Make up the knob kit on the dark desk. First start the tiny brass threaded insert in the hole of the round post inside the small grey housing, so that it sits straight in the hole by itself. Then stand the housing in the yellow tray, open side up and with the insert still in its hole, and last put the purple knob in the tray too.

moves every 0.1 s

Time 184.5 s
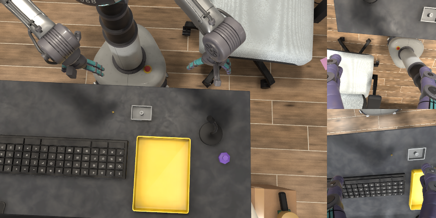C580 R447678307500600500600500495083t500450596i508549597m492549597e410623346 L528670306500600500400500505083t500550596i508451597m492451597e493619348

hold
R500502500 L500502500
R500507500e500507500 L500507500e500507500
R500514500e500515500 L500514500e500515500
R500520501e500520500 L500519501e500520500
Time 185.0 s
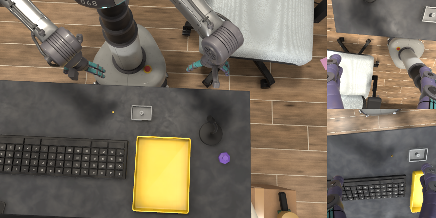C580 R447683307500600500600500495083t500450596i508549597m492549597e410626346 L528675306500600500400500505083t500550596i508451597m492451597e493622348

R500524501e500521499 L500524500e500521500
R500524500e500521499 L500524500e500521499
R500521500e500520500 L500521501e500520500
R500519500e500520500 L500519501e500520500
R500519500e500520500 L500519500e500520500
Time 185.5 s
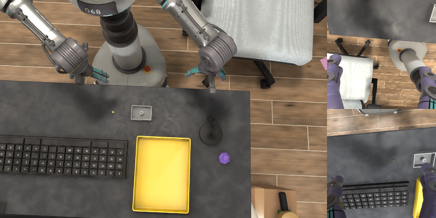C580 R447695307500600500600500495083t500450596i508549597m492549597e410638346 L528687306500600500400500505083t500550596i508451597m492451597e493634348

R500519500e500520500 L500519500e500520500
R500520500e500520500 L500520500e500520500
R500520501e500520500 L499520500e500520500
R500519501e500520500 L499520500e500520500
R500519500e500520500 L500519500e500520500
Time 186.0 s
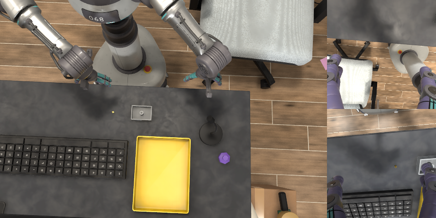C580 R447705307500600500600500495083t500450596i508549597m492549597e410649346 L528697306500600500400500505083t500550596i508451597m492451597e493645347

R500517500e500519501 L500516500e500520501
R500511500e500517502 L500511501e500517502
hold
hold
hold
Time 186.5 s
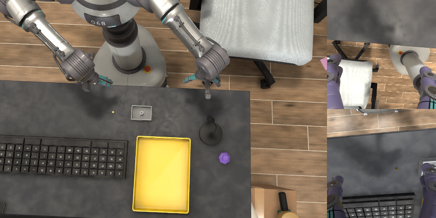C580 R447710307500600500600500495083t500450596i508549597m492549597e410656346 L528702306500600500400500505083t500550596i508451597m492451597e493652348

hold
hold
R490499504 L492504497t500498500i500502500m500502500
R478498509 L483507493t500494500i500506500m500506500
R465496513 L472511489t500491500i500509500m500509500
R456495516 L464515486t500490500i500510500m500510500
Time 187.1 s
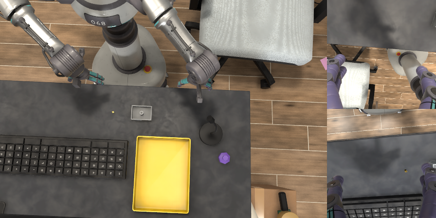C580 R438709310500600500600500495083t500450596i508549597m492549597e402653350 L521705303500600500400500505076t500544596i508457597m492457597e488653347

R452494518 L460516485t500490500i500510500m500510500e487504499
R451494518 L458517484t500492500i500511500m500511500e495501500
R451494518 L458517483t500494500i500511500m500511500e497503497
R454494517e460507524 L458517483t500495500i500505500m500505500e497506494
R465495513e465512517 L459516485t500494500i500504500m500504500e498507492
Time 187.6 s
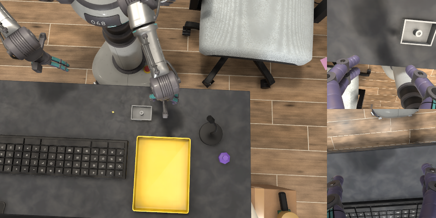C580 R411706320500600500600500495083t500450596i508549597m492549597e379652364 L498715294500600500400500505050t500533596i508471597m492471597e484655345

R476497509e474512510 L462515486t500493500i500503500m500503500e499508490
R488498505e487507505 L472512489t500493500i500510499m500510499e500507491
L481508493t500503500i500501500m500501500e501506493
L490504496t500502500i500500499m500500499e501503496
Lt500498499i500499500m500499500
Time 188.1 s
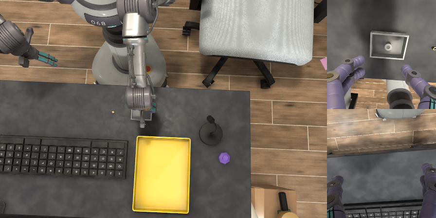C580 R405705323500600500600500495083t500450596i508549597m492549597e373655367 L484721289500600500400500505042t500529597i508476597m492476597e484659341

Lt500497499i500499500m500499500
hold
R500500500
hold
L499500501t500498500i500502500m500502500
L492504501t500495500i500505500m500505500
L483509501t500492500i500509500m500509500e498503498
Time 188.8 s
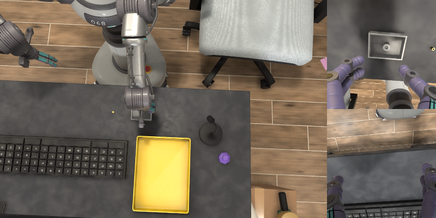C580 R405705323500600500600500495083t500450596i508549597m492549597e373655367 L482721289500600500400500505037t500524596i508476597m492476597e483659341

L472515502t500490500i500511500m500511500e498505496
L464519503t500495499i500504499m500504499e495508494
L460521503t500481493i500514495m500514495e492512492
L460522503t500499500i500502500m500502500e491514490
L466519503t500500501e491514491
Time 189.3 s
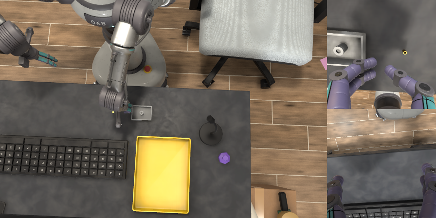C580 R405705323500600500600500495083t500450596i508549597m492549597e373655367 L465731290500600500400500505009t500509593i508489595m492489595e480664337

L474516502t500490496i500509497m500509497e493513493
L485516502t500502502i500499501m500499501e497511493
L494515501t500495499i500505499m500505499e501508493
L499509500t500507503i500495502m500495502e502505495
hold
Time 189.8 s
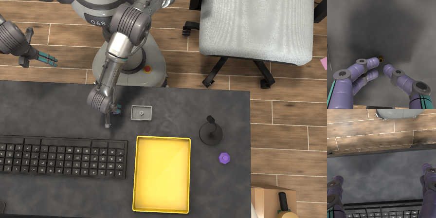C580 R405705323500600500600500495083t500450596i508549597m492549597e373655367 L455740291500600500400500505005t500508594i508492595m492492595e478669334

hold
L500499500
hold
hold
L501503500
L501507500
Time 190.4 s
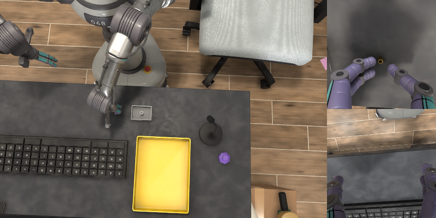C580 R405705323500600500600500495083t500450596i508549597m492549597e373655367 L455740291500600500400500505013t500512596i508488596m492488596e478670334

L501507500e504504496
L500505500e506504495
L500503500
hold
hold
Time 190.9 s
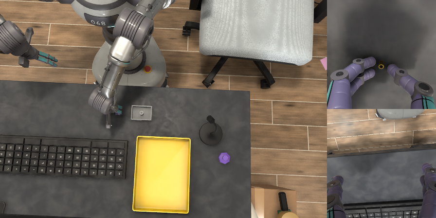C580 R405705323500600500600500495083t500450596i508549597m492549597e373655367 L456742291500600500400500505013t500512596i508488596m492488596e480671332

L500500501t500501501
L500499501t500499501i500501501m500501501
L500499500t500496500i500504500m500504500
Lt500495500i500505500m500505500
Lt500494500i500505500m500505500
Lt500495500i500505500m500505500
Lt500495500i500505500m500505500
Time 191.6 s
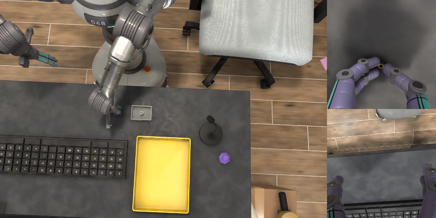C580 R405705323500600500600500495083t500450596i508549597m492549597e373655367 L456742291500600500400500505003t500507596i508493597m492493597e480671332

Lt500499500i500501500m500505500
Lt500498499i500502499m500500499
hold
hold
Lm500499500
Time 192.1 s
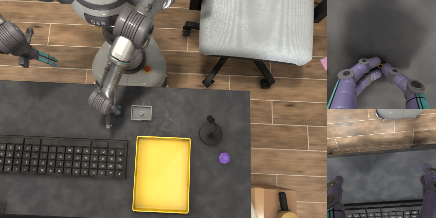C580 R405705323500600500600500495083t500450596i508549597m492549597e373655367 L456742291500600500400500505000t500505596i508493597m492495596e480671332

hold
hold
L500495500
L501489500
L502481500
L504476500501500500500
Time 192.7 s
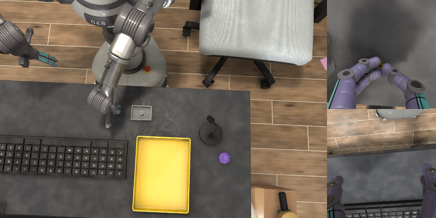C580 R405705323500600500600500495083t500450596i508549597m492549597e373655367 L456739291500600500400500505000t500505596i508493597m492495596e480669334

L512479500504500497500
L522486499507500493500
L532494498510500491500
L539499498512500490500
L537501498511501490500
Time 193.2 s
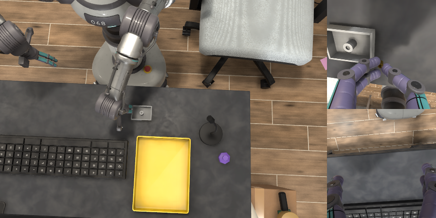C580 R405705323500600500600500495083t500450596i508549597m492549597e373655367 L468731290511599512401510505000t500505596i508493597m492495596e484669332

L530502499510501491500
L520503499507500494500
L512505499503500497500
L506508500
L502510501
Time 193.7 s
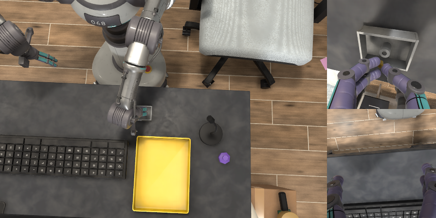C580 R405705323500600500600500495083t500450596i508549597m492549597e373655367 L480734290522594525403521508000t500505596i508493597m492495596e487674329

L500507500
hold
L500500500
hold
hold
L499500500499500501500
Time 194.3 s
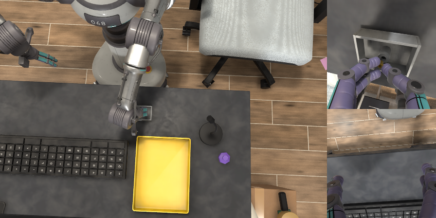C580 R405705323500600500600500495083t500450596i508549597m492549597e373655367 L480736290522594524402521508000t500505596i508493597m492495596e486674328

L499501500498500501500
L500502499
L500502499
hold
L499500500
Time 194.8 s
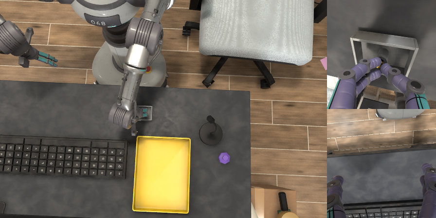C580 R405705323500600500600500495083t500450596i508549597m492549597e373655367 L480736289521595523402520508000t500504596i508494597m492495596e486674328

L499501499
hold
L500500499499500500500
L500500500497500501500
L500500501494500503500
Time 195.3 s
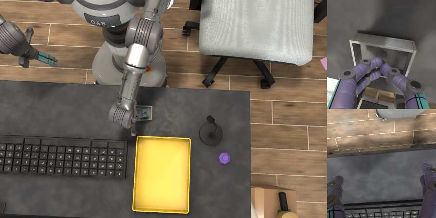C580 R405705323500600500600500495083t500450596i508549597m492549597e373655367 L480737289520596520402519507000t500504596i508495596m492495596e486674329

L500500501492500506500
L501500502490500507500
L501500502489500507500
L501500502490500506500e512486508
L501500502490500506500
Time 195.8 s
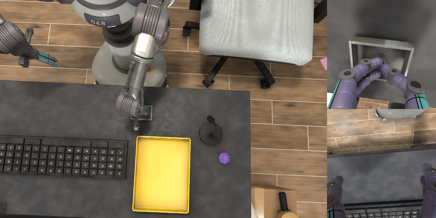C580 R405705323500600500600500495083t500450596i508549597m492549597e373655367 L480737289509600503401509505000t500504596i508495596m492495596e491665333

L501500501492500505500
L501500501494500504500
hold
hold
hold
hold
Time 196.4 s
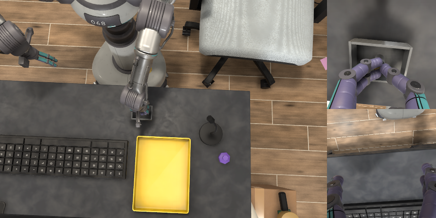C580 R405705323500600500600500495083t500450596i508549597m492549597e373655367 L480737290503600494400503504000t500504596i508495596m492495596e494662335

hold
L499499500
hold
L499499501
L499499501
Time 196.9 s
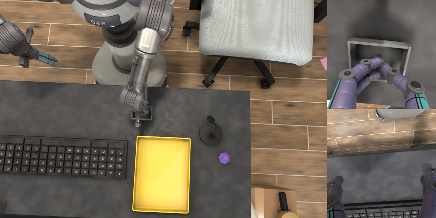C580 R405705323500600500600500495083t500450596i508549597m492549597e373655367 L480737290503600494400503504000t500504596i508495596m492495596e494662335

L498499500
hold
hold
hold
L500498500
L500497500
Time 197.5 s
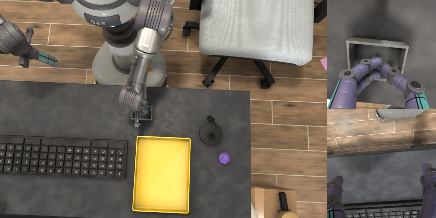C580 R405705323500600500600500495083t500450596i508549597m492549597e373655367 L479736290503600494400503504000t500504596i508495596m492495596e493662336

L501496500
L501495500
L502494500t500504501i500496501m500496501
L503494500t500511501i500489501m500490501
L503496500t500516500i500486500m500486500
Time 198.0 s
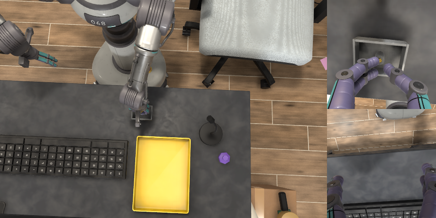C580 R405705323500600500600500495083t500450596i508549597m492549597e373655367 L480734290503600494400503504005t500508596i508492597m492492597e494661337

L502498500i500488500m500488500
hold
L500499501
hold
Lt500501500
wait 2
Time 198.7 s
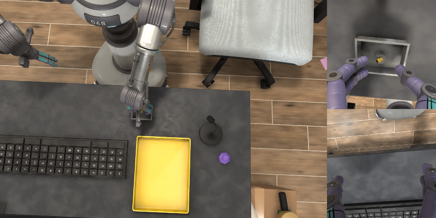C580 R405705323500600500600500495083t500450596i508549597m492549597e373655367 L480733290503600494400503504030t500521596i508480597m492480597e495661337

L500503498t500497500i500504500m500503500
L501506496t500495500i500505500m500505500
L501506497i500505500
L500506498t500498500i500502500m500502500
L500507499t500494499i500506499m500505499
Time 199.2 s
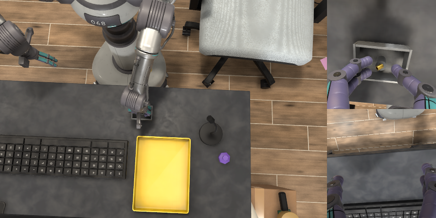C580 R405705323500600500600500495083t500450596i508549597m492549597e373655367 L481736288503600494400503504021t500517596i508485597m492484597e494663335

L500506500t500499500i500501500m500501500
Lt500495499i500504499m500504499
L500501500t500501500i500499500m500499500
hold
Lt500502501
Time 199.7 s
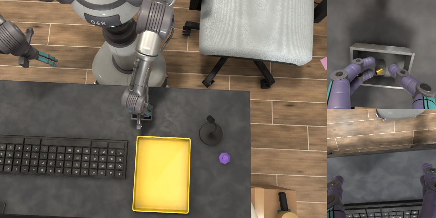C580 R405705323500600500600500495083t500450596i508549597m492549597e373655367 L481738288503600494400503504015t500513595i508488596m492487596e494663334

hold
L499500501i500499500
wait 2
L500499500
L499499499
L499499500
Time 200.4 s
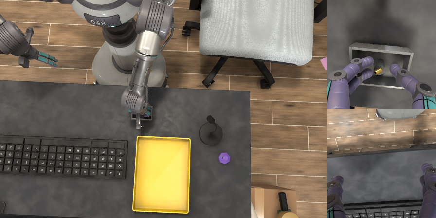C580 R405705323500600500600500495083t500450596i508549597m492549597e373655367 L480737288503600494400503504018t500515596i508486597m492486596e494663334

L499499500
hold
L500499500
hold
hold
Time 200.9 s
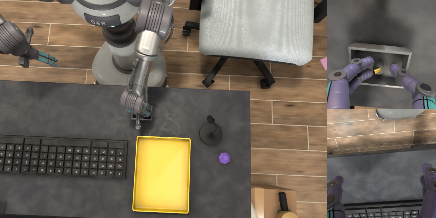C580 R405705323500600500600500495083t500450596i508549597m492549597e373655367 L480737288503600494400503504018t500515596i508486597m492486596e494663335

hold
L501500500
L501501500
L501502500
L500502500
hold
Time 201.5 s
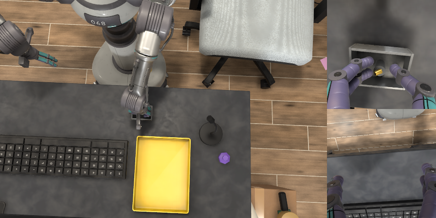C580 R405705323500600500600500495083t500450596i508549597m492549597e373655367 L480738288503600494400503504018t500515596i508486597m492486596e494664334

L499499500
hold
hold
L500499500
L499498500
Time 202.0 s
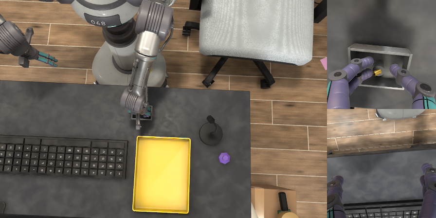C580 R405705323500600500600500495083t500450596i508549597m492549597e373655367 L480738288503600494400503504018t500515596i508486597m492485596e493664334

hold
hold
hold
L500499501
hold
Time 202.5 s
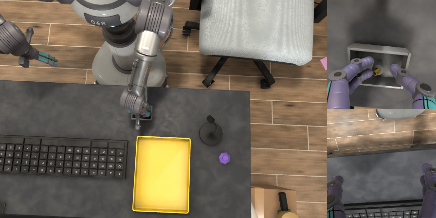C580 R405705323500600500600500495083t500450596i508549597m492549597e373655367 L480737288503600494400503504018t500515596i508486597m492486596e493663334

hold
hold
L500500499
L500500498
hold
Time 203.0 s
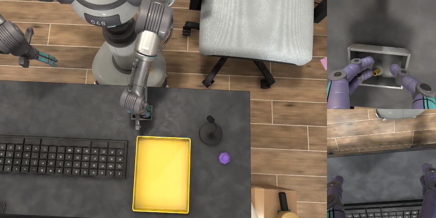C580 R405705323500600500600500495083t500450596i508549597m492549597e373655367 L480737288503600494400503504018t500515596i508486597m492486596e493664334

hold
L500499501
hold
L500499501
hold
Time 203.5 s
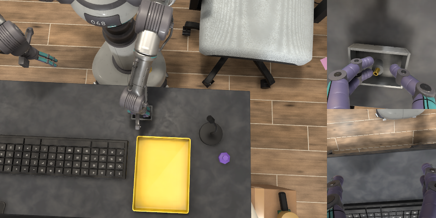C580 R405705323500600500600500495083t500450596i508549597m492549597e373655367 L480737288503600494400503504018t500515596i508486597m492486596e493663334

L500500500
L500500499
hold
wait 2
L499499501
hold
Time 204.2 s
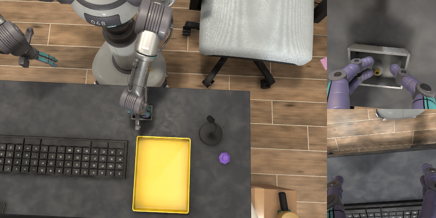C580 R405705323500600500600500495083t500450596i508549597m492549597e373655367 L480737288503600494400503504018t500515596i508486597m492485596e493663334

hold
hold
L502496500499500500500t500504500i500496501m500497501
L502492501498500500500t500507500i500493501m500493501
L502492502494500501500t500510500i500490500m500490500
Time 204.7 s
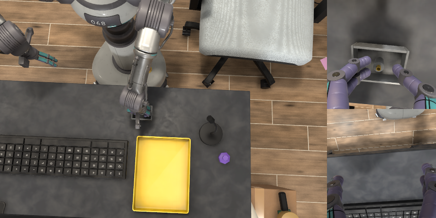C580 R405705323500600500600500495083t500450596i508549597m492549597e373655367 L480735288503600491400503504027t500519596i508482597m492482597e493662335

L502495503490500502500t500511500i500489500m500489500
L502496503487501502500t500512500i500488500m500488500
L502496504485501502500t500512500i500488500m500488500
L501497504487500502500t500512500i500488500m500488500
L501498503491500502500t500512499i500488499m500488499
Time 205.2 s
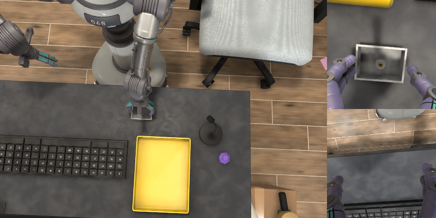C580 R405705323500600500600500495083t500450596i508549597m492549597e373655367 L481733290499595468400500505061t500537597i508464598m492464597e493655343

Lt500511499i500488499m500488499
L501499500499500500500t500510500i500489500m500489500
L500499500t500507500i500493500m500493500
hold
hold
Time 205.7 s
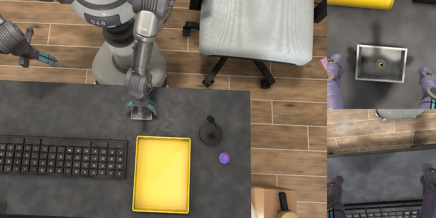C580 R405705323500600500600500495083t500450596i508549597m492549597e373655367 L481733290498594466400500505083t500549596i508452597m492452597e493654344

hold
L500509500
L500517500
L500518500
L500516500
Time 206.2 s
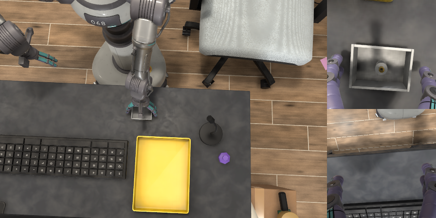C580 R405705323500600500600500495083t500450596i508549597m492549597e373655367 L481738289498594466400500505083t500549596i508452597m492452597e491657341

L500510500
hold
L500500501
Lt500498500i500501500m500502500
L500500500t500495500i500504500m500505500
Lt500495500i500504500m500505500
Lt500495500i500504500m500505500
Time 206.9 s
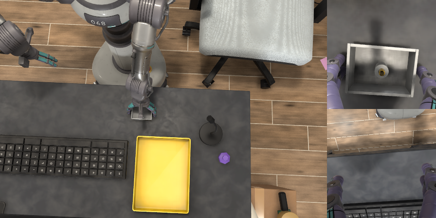C580 R405705323500600500600500495083t500450596i508549597m492549597e373655367 L481741290498594466400500505080t500546596i508455597m492455597e490659339

Lt500496500i500504500m500505500
Li500504500m500504500
Lt500497500i500504500m500504500
Li500503500m500505500
Lt500497500i500503500
Lt500502500i500504500m500499500
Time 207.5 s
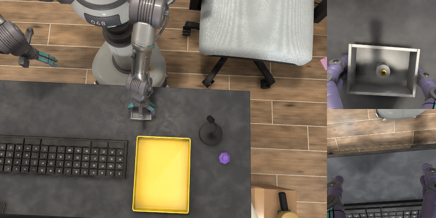C580 R405705323500600500600500495083t500450596i508549597m492549597e373655367 L481741290498594466400500505068t500541596i508462597m492462597e490659339

hold
Lt500496501i500501500m500503500
Lt500489501i500502500m500508500
Lt500484501i500506501m500511501
Lt500486501i500509501
Li500510501m500512501
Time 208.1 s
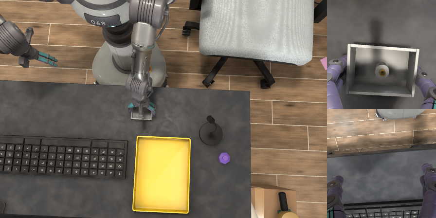C580 R405705323500600500600500495083t500450596i508549597m492549597e373655367 L481741290498594466400500505066t500539596i508462597m492462597e490659339

hold
hold
L500491500
L501481500
L502475497
L504473491e514493507
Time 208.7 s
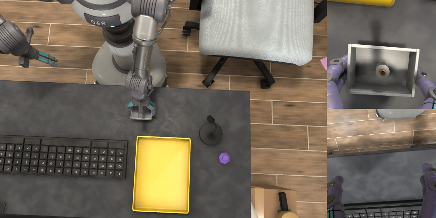C580 R405705323500600500600500495083t500450596i508549597m492549597e373655367 L481734289498594466400500505066t500540596i508462597m492463597e492655343

L508480479
L514489469
L517495463
L518498461
L518501461
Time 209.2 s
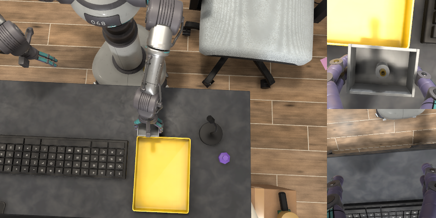C580 R405705323500600500600500495083t500450596i508549597m492549597e373655367 L487728274498594466400500505066t500540596i508462597m492463597e500663335

L517503462
L513510471
L508518482
L503520492
L501519497
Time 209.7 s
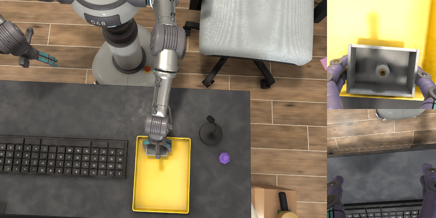C580 R405705323500600500600500495083t500450596i508549597m492549597e373655367 L494735259498594466400500505066t500540596i508462597m492463597e502677326

L500515500
L499511500
hold
L500501500
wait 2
Lt500494500i500505500m500506500
Lt500499500i500500501m500500501
Lt500501500i500499500m500499500
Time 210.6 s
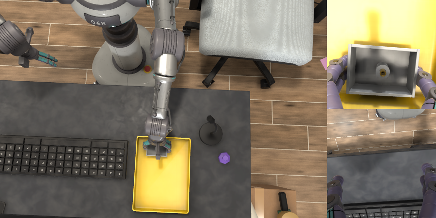C580 R405705323500600500600500495083t500450596i508549597m492549597e373655367 L494740259498594466400500505067t500540596i508462597m492462597e501680325

Li500499500
Lt500501501i500499500m500499500
Lt500501500i500499500
Lt500504500i500496500m500496500
Li500497500
Li500497500m500497500
Lm500498500
hold
Lt500499500
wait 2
L500489501
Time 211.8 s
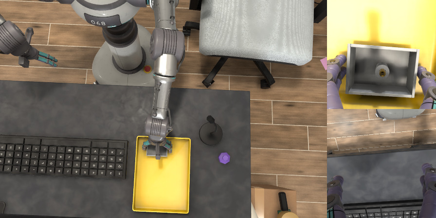C580 R405705323500600500600500495083t500450596i508549597m492549597e373655367 L494740259498594466400500505077t500545596i508456597m492456597e501680325

L501478503
L504471508499500500500
L509470514498500500500t500498500m500501500
L518481526495501500500t500495500i500504500m500505500e520465525
L527493537492502500500t500492500i500508500m500508500
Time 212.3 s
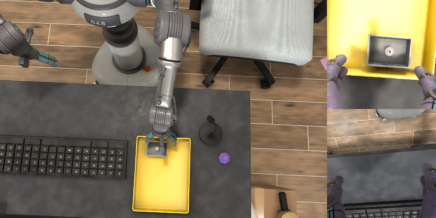C580 R405705322500600500600500495083t500450596i508549597m492549597e373655367 L499728265498593462400500505074t500542596i508457597m492457597e506666333

L531498542491503501500t500491500i500510500m500510500
L534500542491503501500t500498500i500501500m500502500
L539501537492502501500t500504500i500499500m500500499
L543501531492502501500t500502500i500501500m500502500
L547502522492503501500t500498500
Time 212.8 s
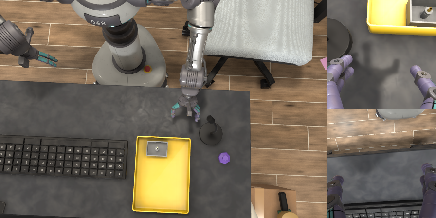C580 R405705323500600500600500495083t500450596i508549597m492549597e373655367 L519727286494584447401500510065t500539596i508463597m492464597e524656351

L550502513492503501500t500495499i500503499m500503500
L553501507492503500500t500498500i500499500m500501500
L553501503493503500500t500494500i500503500m500505500
L553503498493503501500t500501500i500501500m500501500
L551503493492503501500t500501500i500500499e527538511
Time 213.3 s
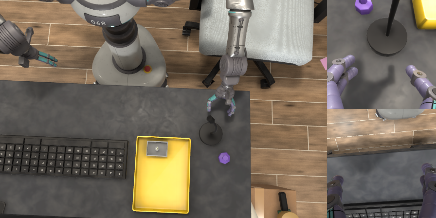C580 R405705323500600500600500495083t500450596i508549597m492549597e373655367 L548728288489575435401500516055t500533596i508466597m492469597e548671366

L541503481492502501500t500496500i500504500m500503500e515533494
L530502470493501500500t500499500i500501500m500499500
L520502464495500500500
L508502459495500501500e487516459
L498502458496500501500e480513457
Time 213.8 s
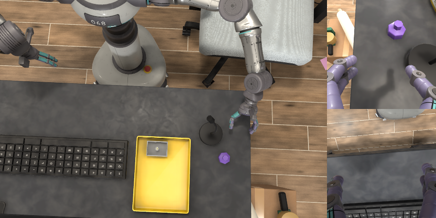C580 R405705323500600500600500495083t500450596i508549597m492549597e373655367 L563729274487568428402500518054t500533596i508468597m492468597e550686353

L491503463497500500500e480513463
L486504469498500500500
L482504474
L481504478
L483503483
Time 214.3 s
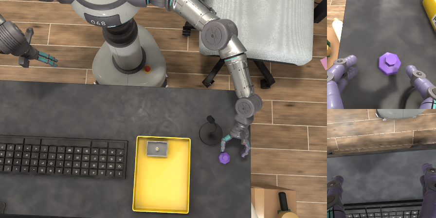C580 R405705323500600500600500495083t500450596i508549597m492549597e373655367 L555731255486565425402500519055t500533596i508467597m492468597e539692337

L487502488
L494501494
hold
hold
L500499501
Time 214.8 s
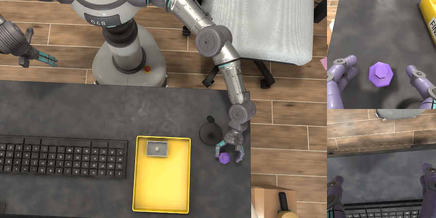C580 R405705323500600500600500495083t500450596i508549597m492549597e373655367 L551732252486565425402500519055t500533596i508467597m492468597e536694334

hold
L500502500
L499509499
L499513499
L500514500
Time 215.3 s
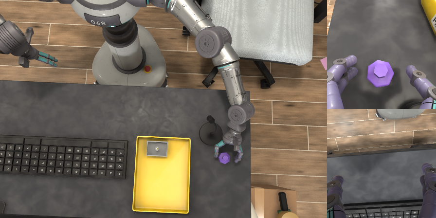C580 R405705323500600500600500495083t500450596i508549597m492549597e373655367 L551735252486565425402500519055t500533596i508467597m492468597e536696334

L500514500
L500512500
L500509500
hold
hold
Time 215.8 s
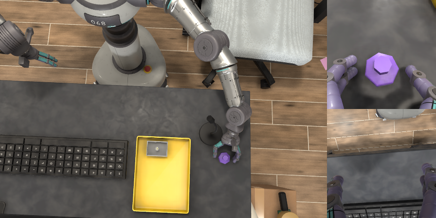C580 R405705323500600500600500495083t500450596i508549597m492549597e373655367 L551741252486565425402500519055t500533596i508467597m492468597e535699333

Lt500499500i500501500m500501500
Lt500496500i500505500m500505500
hold
Lt500496500i500505500m500505500
Li500505500m500505500
Lt500498500i500505500m500505500
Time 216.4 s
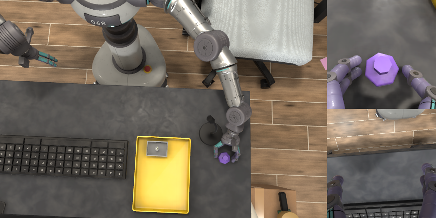C580 R405705323500600500600500495083t500450596i508549597m492549597e373655367 L551741252486565425402500519045t500529596i508473597m492473597e535699333

Lt500498500i500505500m500505500
Lt500497500i500505500m500505500
Lt500495500i500505500m500505500
Lt500495500i500505500m500505500
Lt500500499i500505500m500501500
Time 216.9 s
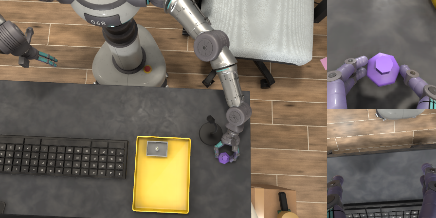C580 R405705323500600500600500495083t500450596i508549597m492549597e373655367 L551741252486565425402500519035t500526596i508480597m492479597e535699333

Lt500501500i500505500
Li500505500
Li500505500
Li500506500
Li500506500
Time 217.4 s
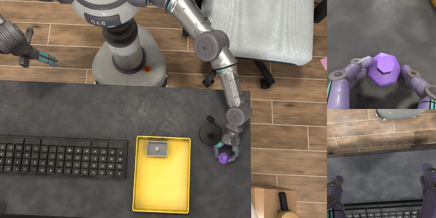C580 R405705323500600500600500495083t500450596i508549597m492549597e373655367 L551741252486565425402500519034t500528596i508485597m492479597e535699333

Lt500496500i500503499m500503500
Lt500491499i500505498m500506499
Lt500487497i500508496m500508498
hold
Lt500491499i500509497m500506499
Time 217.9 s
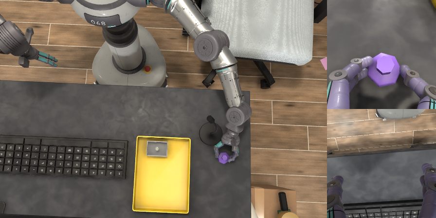C580 R405705323500600500600500495083t500450596i508549597m492549597e373655367 L551741252486565425402500519031t500526596i508485597m492481597e535699333

Lt500492499
hold
hold
L500495501
L500490501
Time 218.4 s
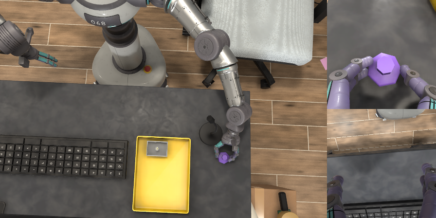C580 R405705323500600500600500495083t500450596i508549597m492549597e373655367 L551739252486565425402500519032t500526596i508485597m492481597e536699333

L500487500
L500488500
L500492500
hold
hold
hold
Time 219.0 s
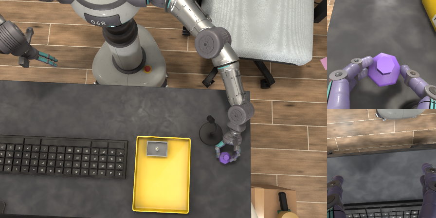C580 R405705323500600500600500495083t500450596i508549597m492549597e373655367 L551735252486565425402500519032t500526596i508485597m492481597e536696334

L504492504
L510484510
L518485522
L524490534
L518493543
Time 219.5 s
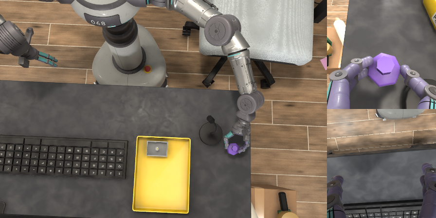C580 R405705323500600500600500495083t500450596i508549597m492549597e373655367 L559730261486565425402500518032t500526596i508486597m492481597e543689343

L508495547
L494496544
L482496539t500490498i500510496m500507498
L472496532500499500500t500489498i500511496m500508498
L460496522500495500500t500487498i500512496m500509498
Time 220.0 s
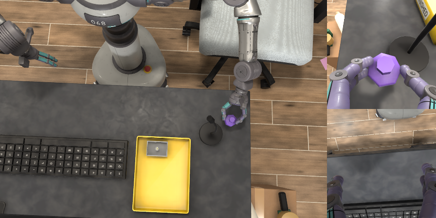C580 R405705323500600500600500495083t500450596i508549597m492549597e373655367 L556728282486564425402500518031t500526596i508486597m492481597e551677365

L451496513500493501500t500491499i500509497m500506499
L447497507500493501500
L447498502500493500500
L447498498500494500500
L448498492500494500500
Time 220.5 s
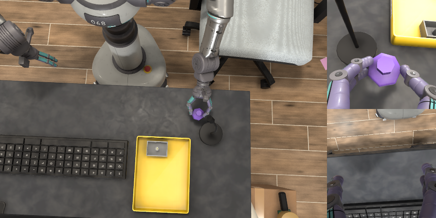C580 R405705323500600500600500495083t500450596i508549597m492549597e373655367 L526726287497564423400500504032t500526596i508486597m492481597e532658357

L453499481501494500500
L460500469501496500500
L471501459500498500500
L481501452
L490501448
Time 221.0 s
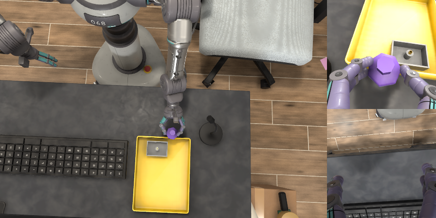C580 R405705323500600500600500495083t500450596i508549597m492549597e373655367 L506726268502565424400500497032t500526596i508486597m492481597e508659340

L494502448t500489498i500511496m500507498
L496503450t500488498m500508498
L497506456t500487498i500512496m500509498
L498512466
L498517476499500500500
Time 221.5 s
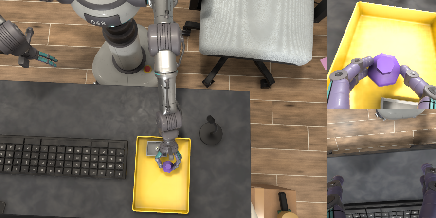C580 R405705323500600500600500495083t500450596i508549597m492549597e373655367 L504730243502565424400500498031t500526596i508486597m492481597e500677325

L499521487t500492499i500509497m500506499
L500521494
L500515498
L501509500
hold
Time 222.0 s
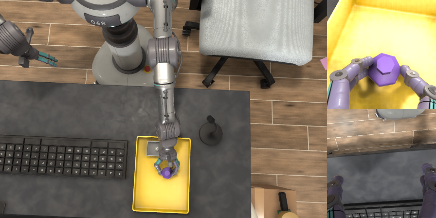C580 R405705323500600500600500495083t500450596i508549597m492549597e373655367 L503739239502565424400500498032t500526596i508486597m492481597e499688322

hold
L500500500t500490498i500510496m500507498
Lt500488498i500511496m500508498
Lt500493499i500506498m500504499
Lt500499500i500501500m500500501
Lt500501500i500499500m500499500
Lt500501500i500499500m500499500
Lt500501500i500498500m500499500
Lt500501500m500499500
L500500500t500504500i500494500m500496500
Lt500507500i500487499m500491500
Lt500507500i500481499m500490500
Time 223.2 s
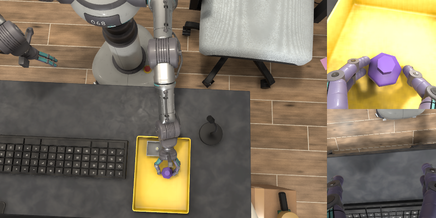C580 R405705323500600500600500495083t500450596i508549597m492549597e373655367 L503740239502564424400500498042t500531596i508480597m492476597e499688322

Lt500504500i500487499
Lt500501500i500494500
Lt500499500
L500496501t500498500i500501500
L500488503t500497500
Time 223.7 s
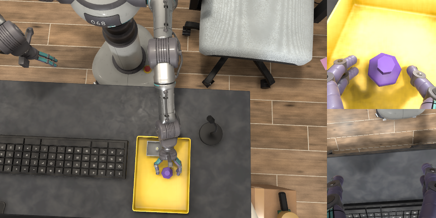C580 R405705323500600500600500495083t500450596i508549597m492549597e373655367 L503740239502564424400500498055t500535596i508468597m492469597e499687322

L499478506
L498469510
L496465515
L494465522
L492467528
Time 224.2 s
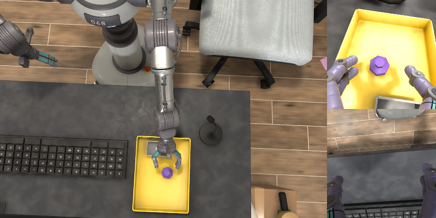C580 R405705323500600500600500495083t500450596i508549597m492549597e373655367 L502723247502564423400500498052t500532596i508469597m492469597e498670329

L491470531
L492475528
L494482520
L496489512
L498495505
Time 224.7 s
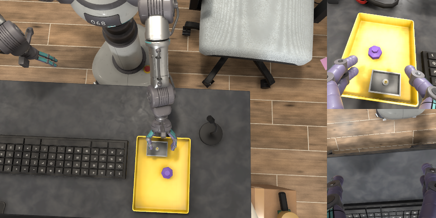C580 R405705323500600500600500495083t500450596i508549597m492549597e373655367 L498712259502564423400500498052t500532596i508469597m492469597e495657341

hold
hold
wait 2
L500500501
hold
hold
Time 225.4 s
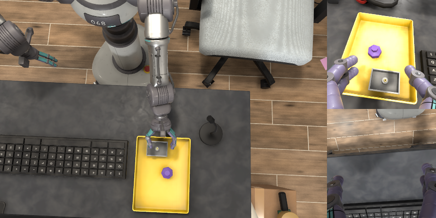C580 R405705323500600500600500495083t500450596i508549597m492549597e373655367 L498711260502564424400500498052t500532596i508469597m492469597e495656341

hold
hold
hold
hold
hold
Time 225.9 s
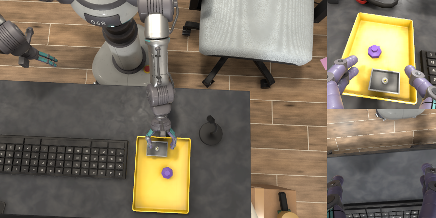C580 R405705323500600500600500495083t500450596i508549597m492549597e373655367 L498711260502564424400500498052t500532596i508469597m492469597e495656341

done
